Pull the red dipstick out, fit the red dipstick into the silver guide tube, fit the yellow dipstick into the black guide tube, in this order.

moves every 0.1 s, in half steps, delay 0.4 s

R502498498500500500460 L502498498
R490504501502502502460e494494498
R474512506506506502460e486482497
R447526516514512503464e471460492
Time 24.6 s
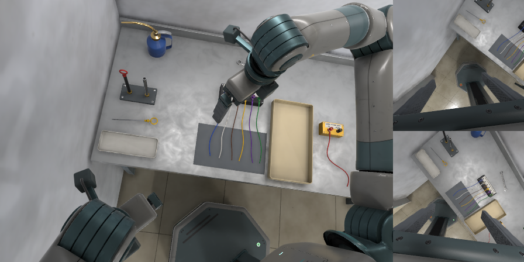C574 R542665311500600500579500561128e615628341 L479660239500600500579500561128e445568165

R423538523520520505500e459442487
R404548531526524506500e435444484
R392554536529528508500e419466488
R385558540531528510500
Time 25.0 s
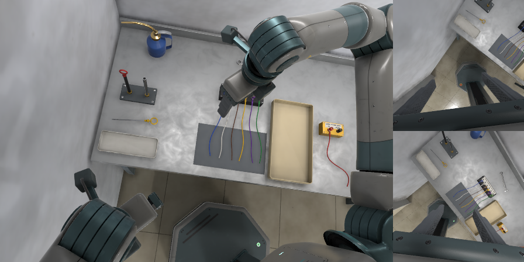C574 R540666312499600501580500560065e615627341 L480660240500600500579500561128e445568166

R383560540533528510500
R383560542533528512500
R385560542533528512500
R385560542533528512500
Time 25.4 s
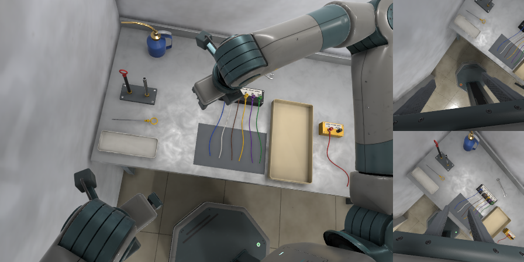C574 R525674317498599515587494548052e606619339 L479660239500600500579500561128e445568166

R387562542533530510500
R387562544533530510500
R389564546533530510500
R391564548533528510500
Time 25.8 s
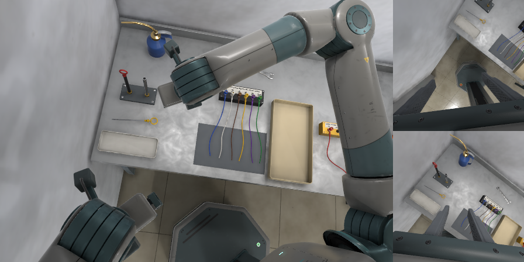C574 R506684324497595532594492532052e588621337 L479660240500600500579500561128e445568166

R393566550533528510500
R395566551533528512500
R400568555533528512500
R410568556533526510500
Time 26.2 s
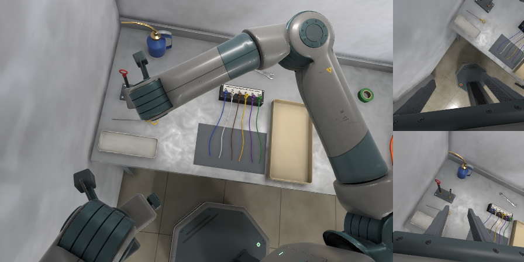C574 R488694332500588548599492515052e569626331 L479660239500600500579500561128e445568166

R420568560531524510500
R440562554523518508500
R459552547
R478536536506504504500
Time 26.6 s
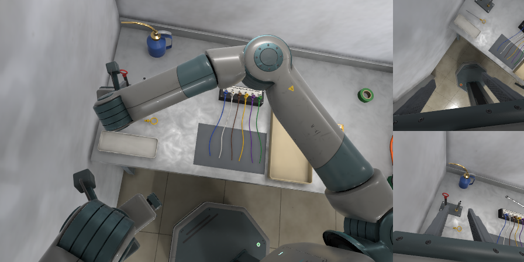C574 R471705340505578562600495497052e550634322 L479660239500600500579500561128e445568166

hold
hold
hold
hold
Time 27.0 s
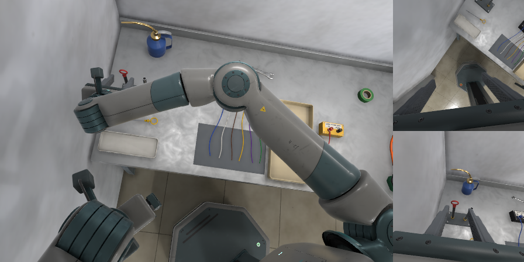C574 R461715349510571570599499487052e537644312 L479660239500600500579500561128e445568166

hold
hold
R506498500
hold
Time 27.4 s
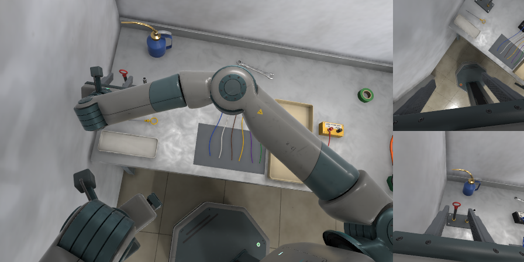C574 R460716351509571570599500487052e536646311 L479660239500600500579500561128e445568166

R506496498
hold
hold
hold
R501516520
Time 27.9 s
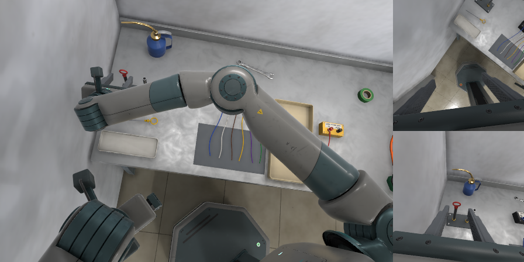C574 R460717351509571570599500487052e536646311 L479660239500600500579500561128e445568165

R501534538
R502548554
R502548554
R503540546
R504530534
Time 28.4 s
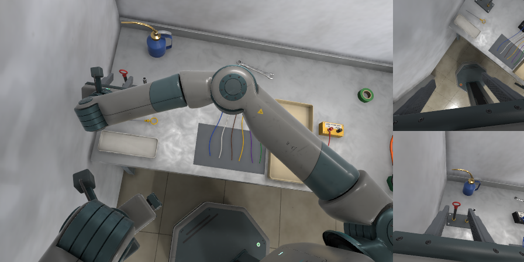C574 R460717351509571570599500487052e536647311 L479660239500600500579500561128e445568166

R505518520502498502500
hold
hold
R502498502500500500460
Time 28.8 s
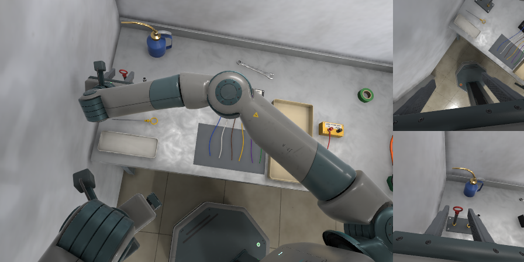C574 R460725359510571570599499487052e535652310 L479660239500600500579500561128e445568166

R502498500500500500460
R502498498500500500465
hold
hold
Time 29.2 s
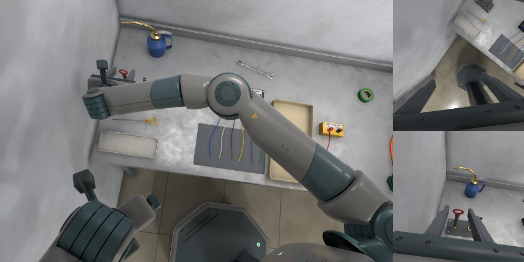C574 R460727362509570571599500488052e536654311 L479660239500600500579500561128e445568165

hold
R504488498
R504476498
R504454498
R504432498 L504498498
R504408500
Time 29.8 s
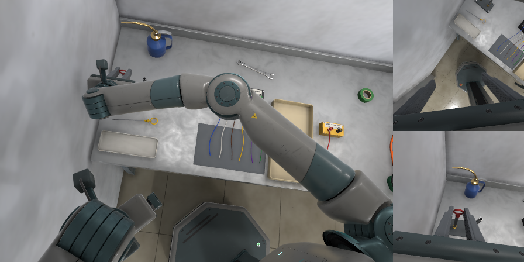C574 R460727362509570571599500487028e536654310 L479660239500600500579500561128e445568165

R504390502
R504386502
R504394500
R506410498
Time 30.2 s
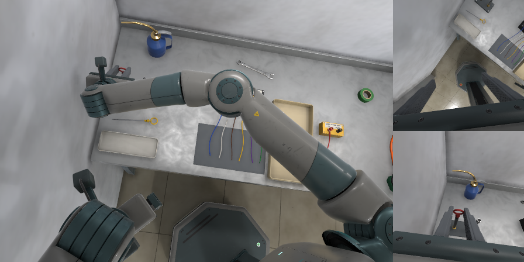C574 R460722362509570571599500488028e536651311 L479660239500600500579500561128e445568165

R510426497
R524444496
R540458495
R566476493
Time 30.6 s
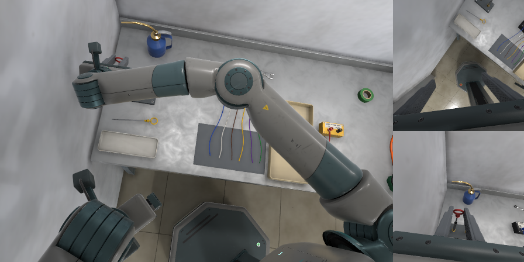C574 R460705362509570570599500488028e538640313 L479660239500600500579500561128e445568165

R586490490
R588508490498500500500
R576516491
R548516493
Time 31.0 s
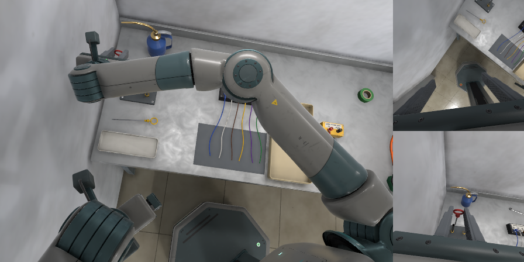C574 R462695361509570571599500488028e541634315 L479661239500600500579500561128e445568165

hold
R510504497
hold
hold
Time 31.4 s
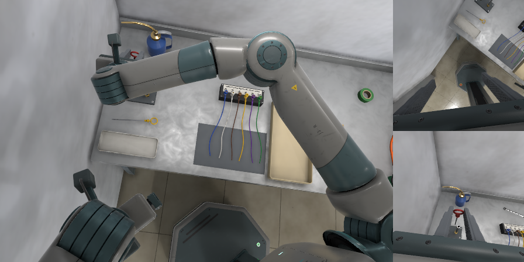C574 R475695360508570571599501488028e552630323 L479660239500600500579500561128e445568165

hold
hold
R504508500
R504518498
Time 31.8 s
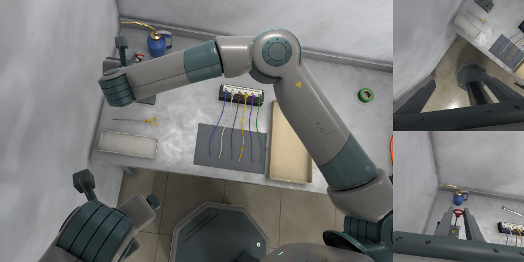C574 R477696360509571570599500488028e554630324 L479660239500600500579500561128e445568165

R504526498
R502530498
R502542500
R502556500
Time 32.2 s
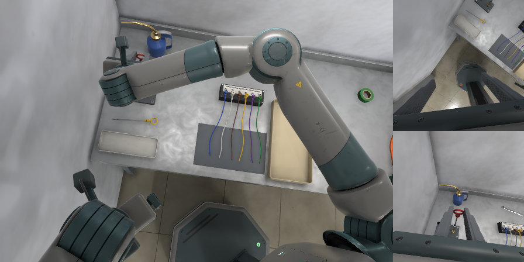C574 R477697360509571570599500488028e554631324 L479660239500600500579500561128e445568165

R504570500
R504578500
R504584498
R502582498
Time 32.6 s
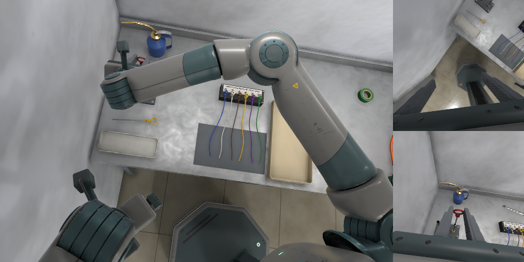C574 R477701360509571570599500488028e554633324 L479660239500600500579500561128e445568165

R502574498
R502562498
R504548498
R504536498
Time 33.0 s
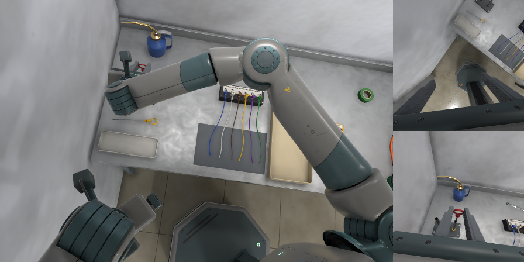C574 R477714360509571570599500488028e552641324 L479660239500600500579500561128e445568165

R504526500
R504522500
R504520500
R504524500
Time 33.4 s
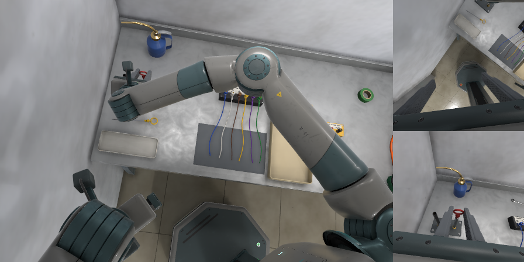C574 R477725360509571570599500488028e551648323 L479660239500600500579500561128e445568165

hold
hold
hold
hold
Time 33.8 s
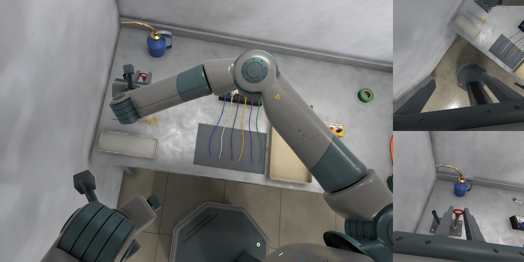C574 R477727360508570571599501488028e550649323 L479660239500600500579500561128e445568165

R504510498
R504504498
R504500498
R504498498
R504496498
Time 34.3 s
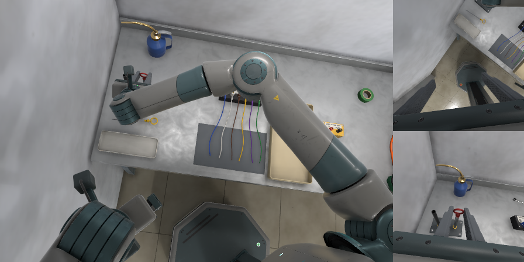C574 R477728360509569571599501488028e550650323 L479660239500600500579500561128e445568166

hold
hold
R504496498500500500524
hold
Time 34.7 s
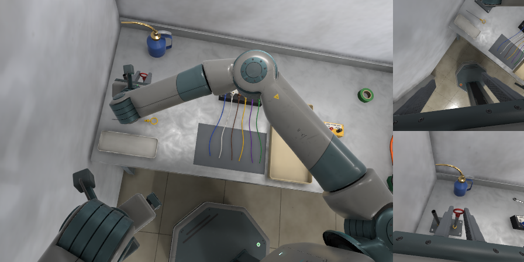C574 R477728360509570571599500488028e550650323 L479661239500600500579500561128e445568166

hold
hold
R503490492
R502478478498502502500
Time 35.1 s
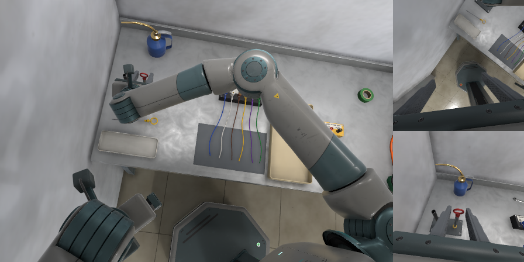C574 R477728360509571570599500488052e550649323 L479660239500600500579500561128e445568165

R503468464494508506500
R505466454487516515500
R507470449480524523500
R510476447474528530500
R514482447472530532500
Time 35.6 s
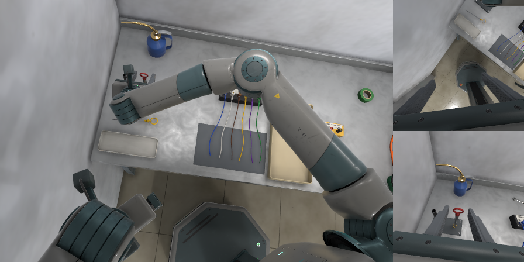C574 R477727358509571570599500488052e550649323 L479660239500600500579500561128e445568165

R520488446472532532500
R524494446472532530500
R528500448474532530500
R531508450474530530500
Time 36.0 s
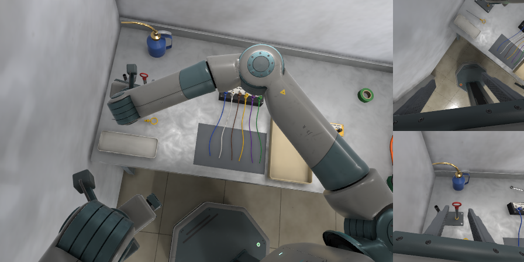C574 R478722351508577563597509477052e553646325 L479660239500600500579500561128e445568165

R535516453474530530500
R535522459472532530500
R536530465472532530500
R532534472472532532500
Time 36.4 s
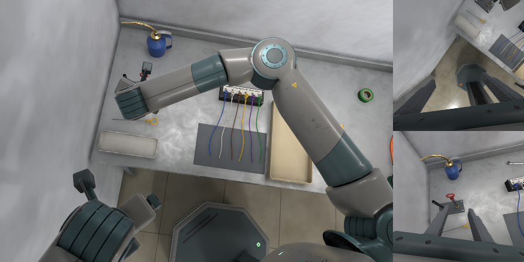C574 R481721342503587549589520458052e560647329 L479660239500600500579500561128e445568165

R530540476472530532500
R527542480472530532500
R525544482472530532500
R521546485474532530500
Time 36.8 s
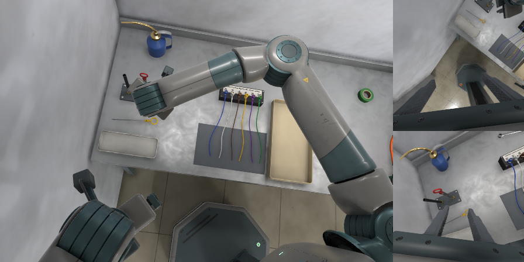C574 R486724336495593536576527440052e571651334 L479660239500600500579500561128e445568165

R517548489474532532500
R513550491474530532500
R510550493474530532500
R506550494472530532500
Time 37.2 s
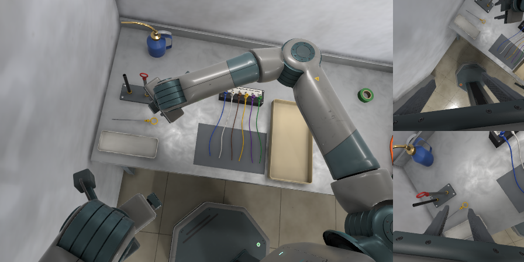C574 R490731332484596523559529425052e583660338 L479660239500600500579500561128e445568165

R502548496472532532500
R498550496472530532500
R496548496474530532500
R492550499474530532500
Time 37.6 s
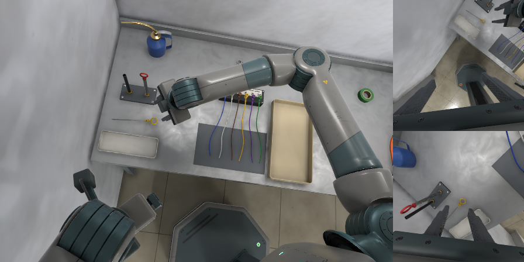C574 R492739331471595514540525412052e595670339 L479660239500600500579500561128e445568165

R488548497474532532500
R486548499476530530500
R484546497478526526500
R486536499483520521500
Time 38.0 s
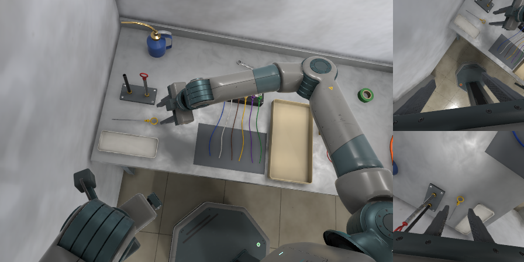C574 R492747330456590505521516403052e606680338 L479660239500600500579500561128e445568165

R492522499
hold
hold
hold
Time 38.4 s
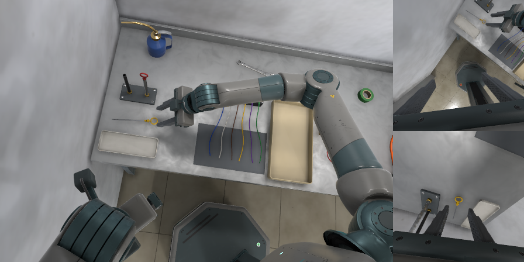C574 R490755330443582502503504400052e613690334 L479660239500600500579500561128e445568165

hold
hold
hold
R498498498
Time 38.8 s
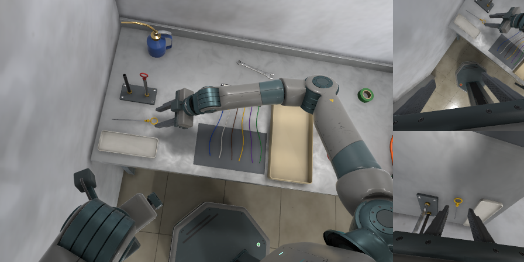C574 R489758330438579501497500400052e615694332 L479660240500600500579500561128e445568166

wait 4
R490514501
R480530501
R474544502
R476546502
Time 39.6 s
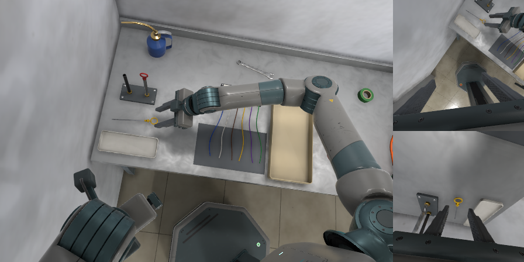C574 R488758330438579501497500400052e614694332 L479660239500600500579500561128e445568166

R482542501
R490534501
R494526500
R496518500
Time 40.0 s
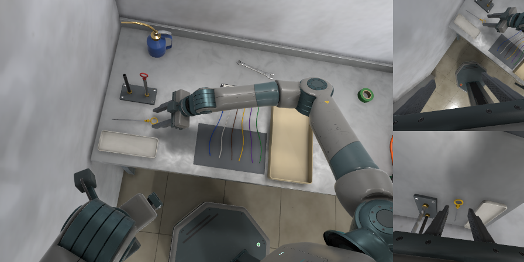C574 R485763331438579501498500400052e611696331 L479660239500600500579500561128e445568166

hold
hold
hold
R502498498500500500460
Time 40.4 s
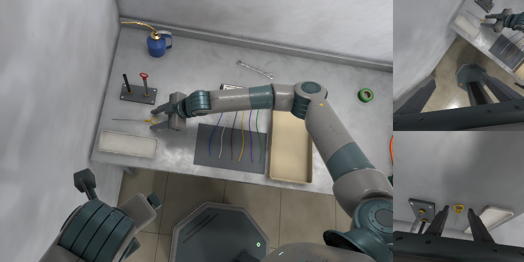C574 R483769331439579501497500400052e609699329 L479660239500600500579500561128e445568166

R502498498500500500460
R502498498500500500462
hold
hold
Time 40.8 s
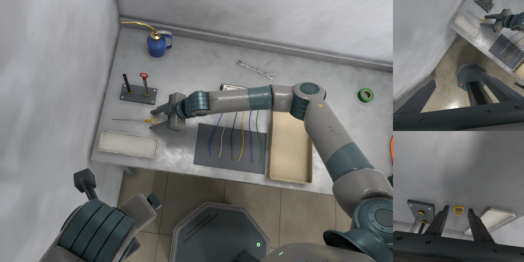C574 R483770331439579501497500400052e608700329 L479660239500600500579500561128e445568166

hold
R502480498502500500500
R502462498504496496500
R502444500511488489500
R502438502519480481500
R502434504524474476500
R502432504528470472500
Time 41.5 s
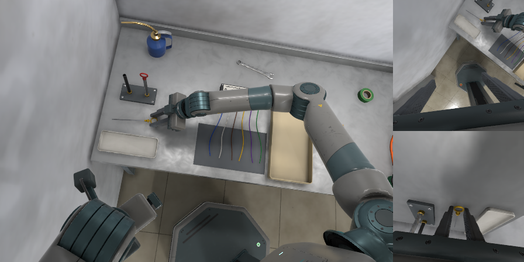C574 R483770331439579501497500400028e608700329 L479660239500600500579500561128e445568166

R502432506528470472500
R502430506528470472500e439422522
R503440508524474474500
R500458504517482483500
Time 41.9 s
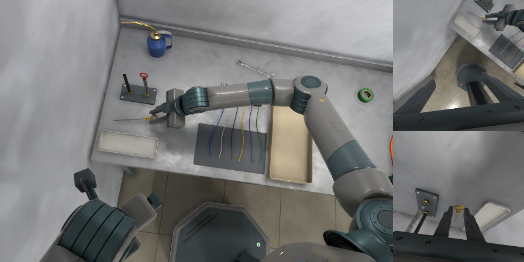C574 R483761332444583503506508401029e605693332 L479660239500600500579500561128e445568166

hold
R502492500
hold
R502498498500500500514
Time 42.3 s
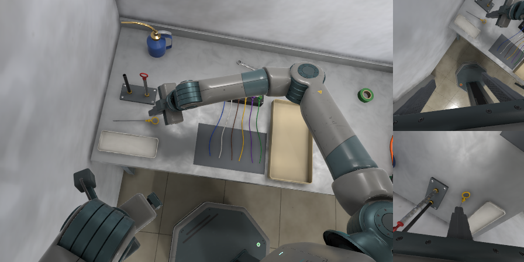C574 R483750333456590509524521405000e597681336 L479660239500600500579500561128e445568166

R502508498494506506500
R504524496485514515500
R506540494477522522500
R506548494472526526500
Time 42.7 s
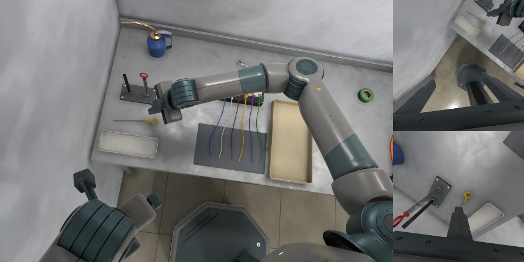C574 R483748333460591510529523407000e595678337 L479660239500600500579500561128e445568166

R504548494472528528500
R502550494470530530500
R502548496474526526500
R500550496481520519500
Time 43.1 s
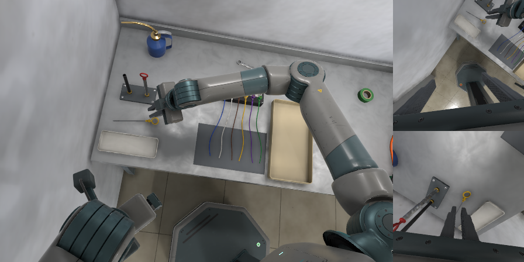C574 R483751333455589507522519404014e598682336 L479660239500600500579500561128e445568165

R500544498489512513500
R500536498
R502526498
R502516498
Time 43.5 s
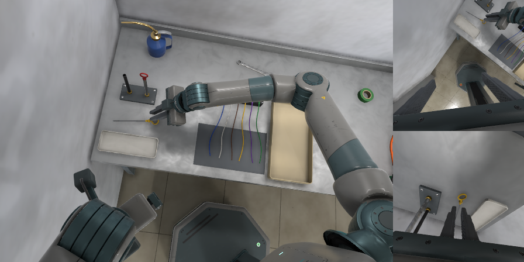C574 R483759332443582501505505400014e606692333 L479660239500600500579500561128e445568165

R502512498
R502506498500500500530
R502504498
hold
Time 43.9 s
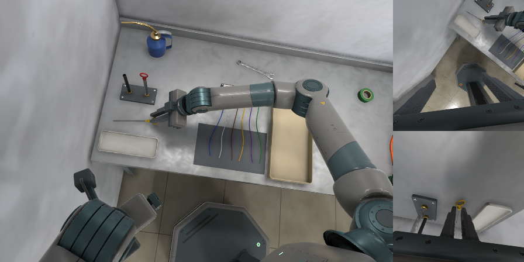C574 R483766332439579500500500400014e609698330 L479660240500600500579500561128e445568166

hold
hold
hold
R502504500
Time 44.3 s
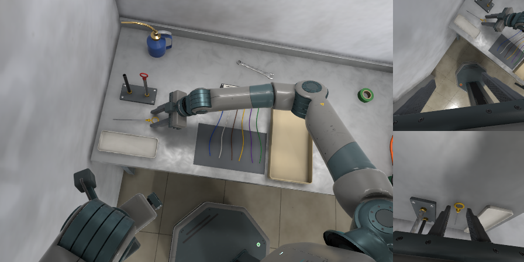C574 R483767332439579500500500400044e609699330 L479660239500600500579500561128e445568166

R502510500
R502514500
R502510498
R502506498
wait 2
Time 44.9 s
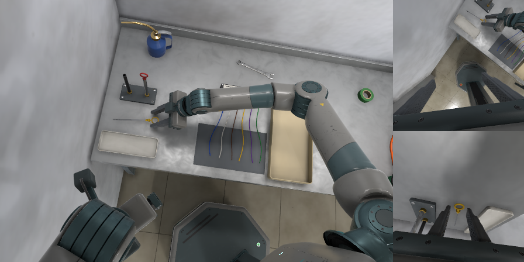C574 R484768332439579500500500400044e609699329 L479660239500600500579500561128e445568166

R502498498500500500460
R502498498500500500460
R502498498500500500472
hold
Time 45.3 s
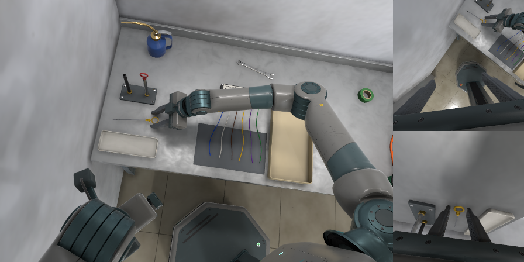C574 R484770332439579500500500400044e609700329 L479660239500600500579500561128e445568166

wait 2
R500480500502500500500
R500462500504498498500
R500444502511490491500
R502436502519480483500e468440528
R504434504524474476500
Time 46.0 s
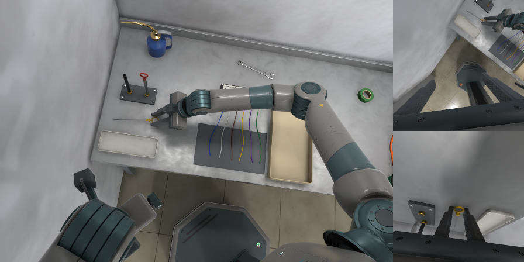C574 R484770332439579500500500400028e609700329 L479660239500600500579500561128e445568166

R502432504526470472500
R502432504528470470500
R500430506528470470500
R501430508528470472500
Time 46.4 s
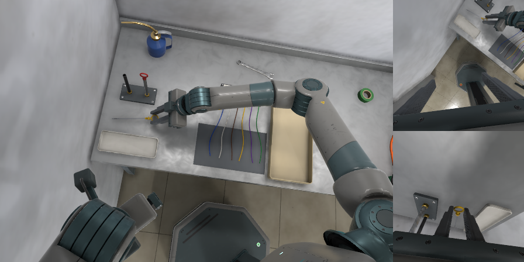C574 R484763332441581502504505400028e607695331 L479660239500600500579500561128e445568166

R501430510528470472500
R499430510528470472500
R499430510528470472500
R497430510528470472500
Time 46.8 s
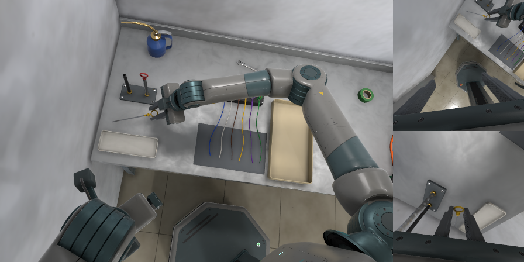C574 R484753333454588506522518404028e600684336 L479660240500600500579500561128e445568166

R495430512528470472500
R493430515530470472500
R493430517530470472500
R493430517528472472500
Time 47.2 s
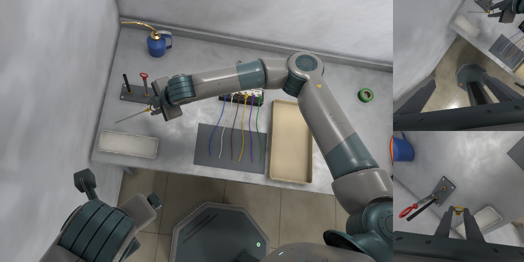C574 R483742335466593513541528413028e591673338 L479660239500600500579500561128e445568166

R491430517528472472500
R489430519528472472500
R487430519528470472500
R487428519528470472500
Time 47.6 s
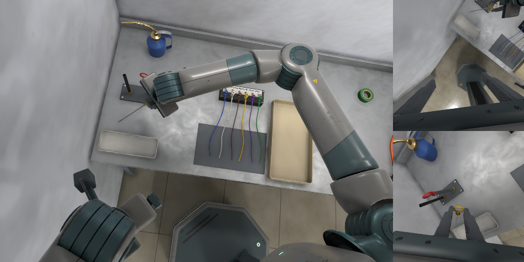C574 R482731338477594524559533426028e581662337 L479660239500600500579500561128e445568166

R485428521528470474500
R483430521530470474500
R482430523530470474500
R480432525530470472500
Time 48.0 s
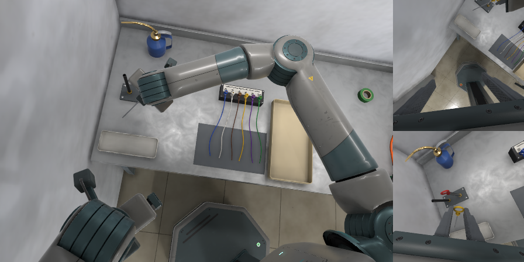C574 R480721340487593535575533442028e572651335 L479660239500600500579500561128e445568166

R478432526528470472500
R476434528528470472500
R474434528528470474500
R470436530528470474500
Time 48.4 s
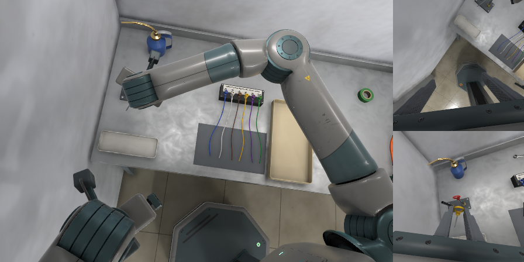C574 R478710344493587548588528461028e565642332 L479660239500600500579500561128e445568165

R468438532528472474500
R464442535530472474500
R460448537528472474500
R455460539523478480500
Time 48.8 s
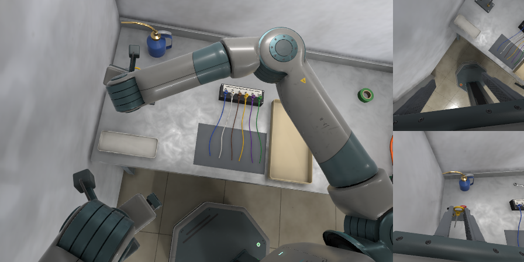C574 R473699349497579561596519481028e558634327 L479660239500600500579500561128e445568165

R455472539513486489500
R462490533
R473504522
R487510511502498500500
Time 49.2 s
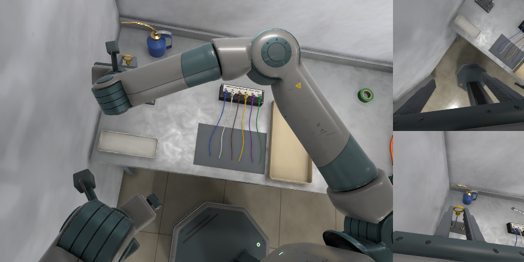C574 R467690354498569572600505498028e551628322 L479660239500600500579500561128e445568165

R496506504
hold
hold
hold
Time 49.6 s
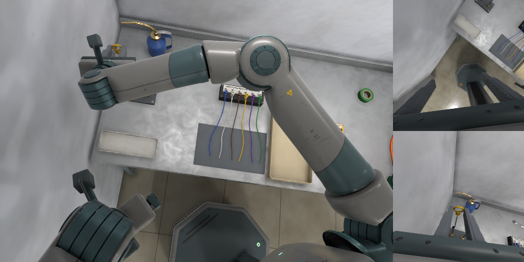C574 R460688360497566575600500504028e546628318 L479660239500600500579500561128e445568165

hold
hold
R506500502
hold
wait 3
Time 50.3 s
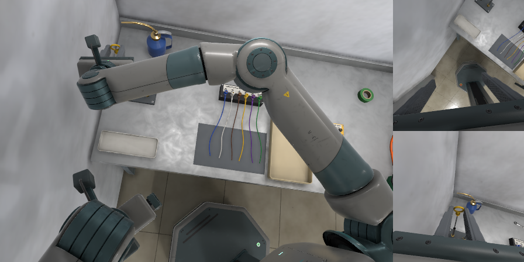C574 R459689360497565576600500505028e545629317 L479660239500600500579500561128e445568165

R504506498
R504516498
R504524498
R504530500
R502540500
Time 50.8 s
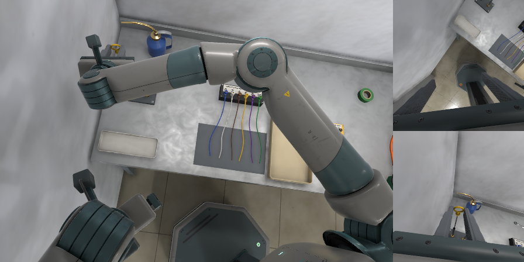C574 R460689361497565576600500505028e546629318 L479660239500600500579500561128e445568165

R502556500
R504582500
R504608500
R504624498
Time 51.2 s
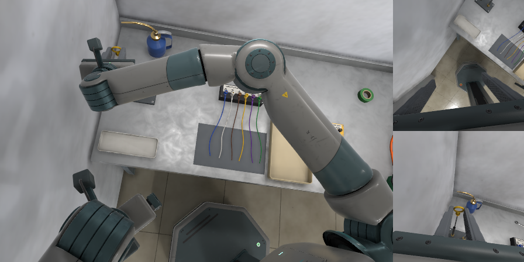C574 R460693360497565576600500504028e545631318 L479660239500600500579500561128e445568165

R504626498
R504606498
R504580498
R504554500
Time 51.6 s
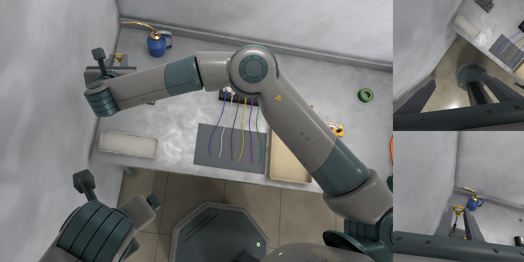C574 R460704360497565576600500504028e544638318 L479660239500600500579500561128e445568165

R504536498
R504528500
R504522500
R504520500498500500500
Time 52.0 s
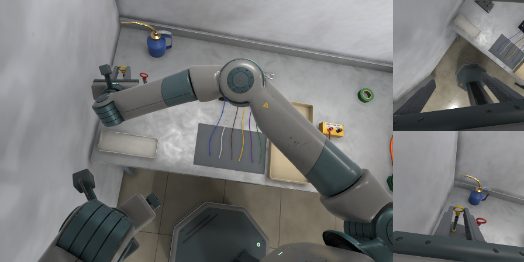C574 R460723360497565576600500504028e542649316 L479661239500600500579500561128e445568165

R504524500
hold
hold
hold
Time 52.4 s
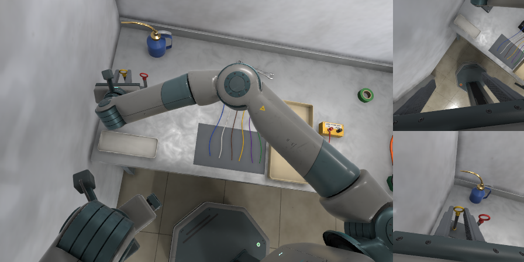C574 R460727360496564577600500505028e541652316 L479660239500600500579500561128e445568165

hold
hold
R504510498
R504506498
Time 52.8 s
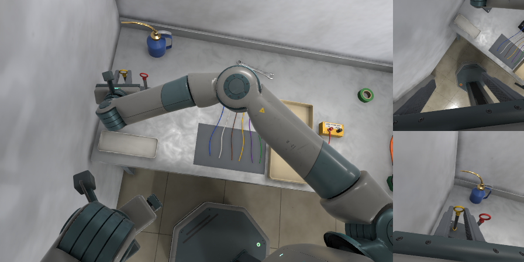C574 R460728360496563577600500505029e541653315 L479660239500600500579500561128e445568166

R504502500
R504500500
R504498500
R504496500
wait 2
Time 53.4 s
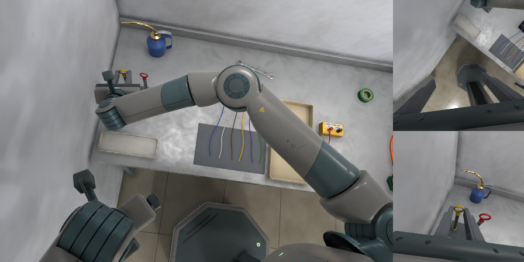C574 R460728360496564577600500505028e541653316 L479661239500600500579500561128e445568166

R504496500500500500524
hold
hold
hold
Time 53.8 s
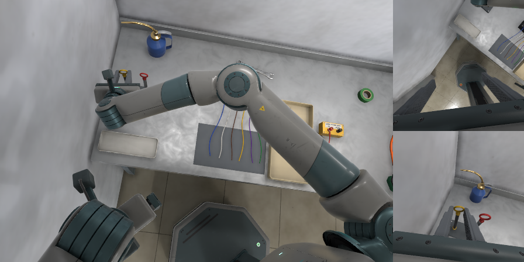C574 R460728360496565576600500505028e541652316 L479660239500600500579500561128e445568166

R503488488
R504472470
R504448446
R507426423
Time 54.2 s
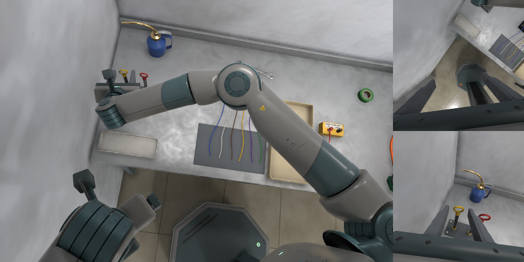C574 R460728361497565576600500505052e541652316 L479660239500600500579500561128e445568165

R508416415
R506416419
R506434439
R505460464
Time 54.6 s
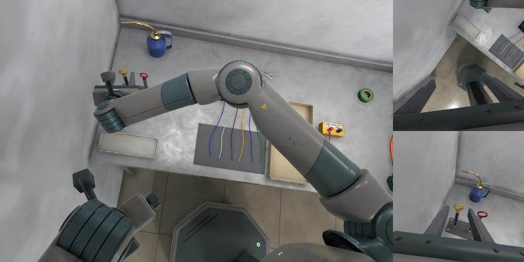C574 R460723355496565576600500505052e541650316 L479660239500600500579500561128e445568165

hold
hold
hold
hold
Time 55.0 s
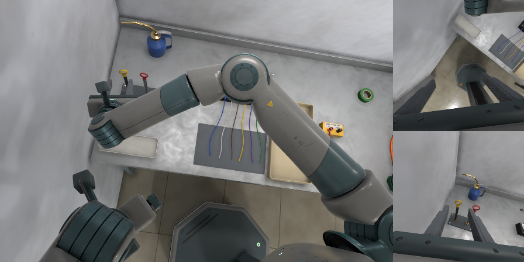C574 R460711343496565576600500505052e541641315 L479660239500600500579500561128e445568165

hold
hold
hold
hold
hold
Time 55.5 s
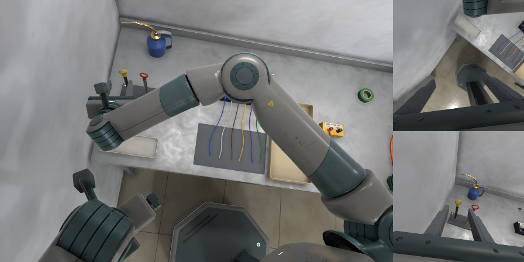C574 R461710342496565576600500505052e541639315 L479660239500600500579500561128e445568166

hold
hold
hold
hold
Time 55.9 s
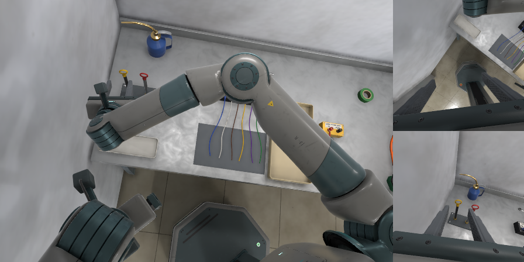C574 R461710342497565576600500505052e541639315 L479660239500600500579500561128e445568165

hold
hold
hold
hold
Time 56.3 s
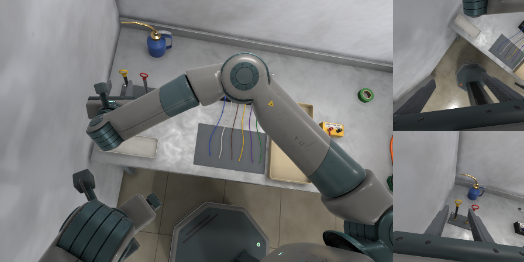C574 R461710342497565576600500505052e541639315 L479660239500600500579500561128e445568165

done
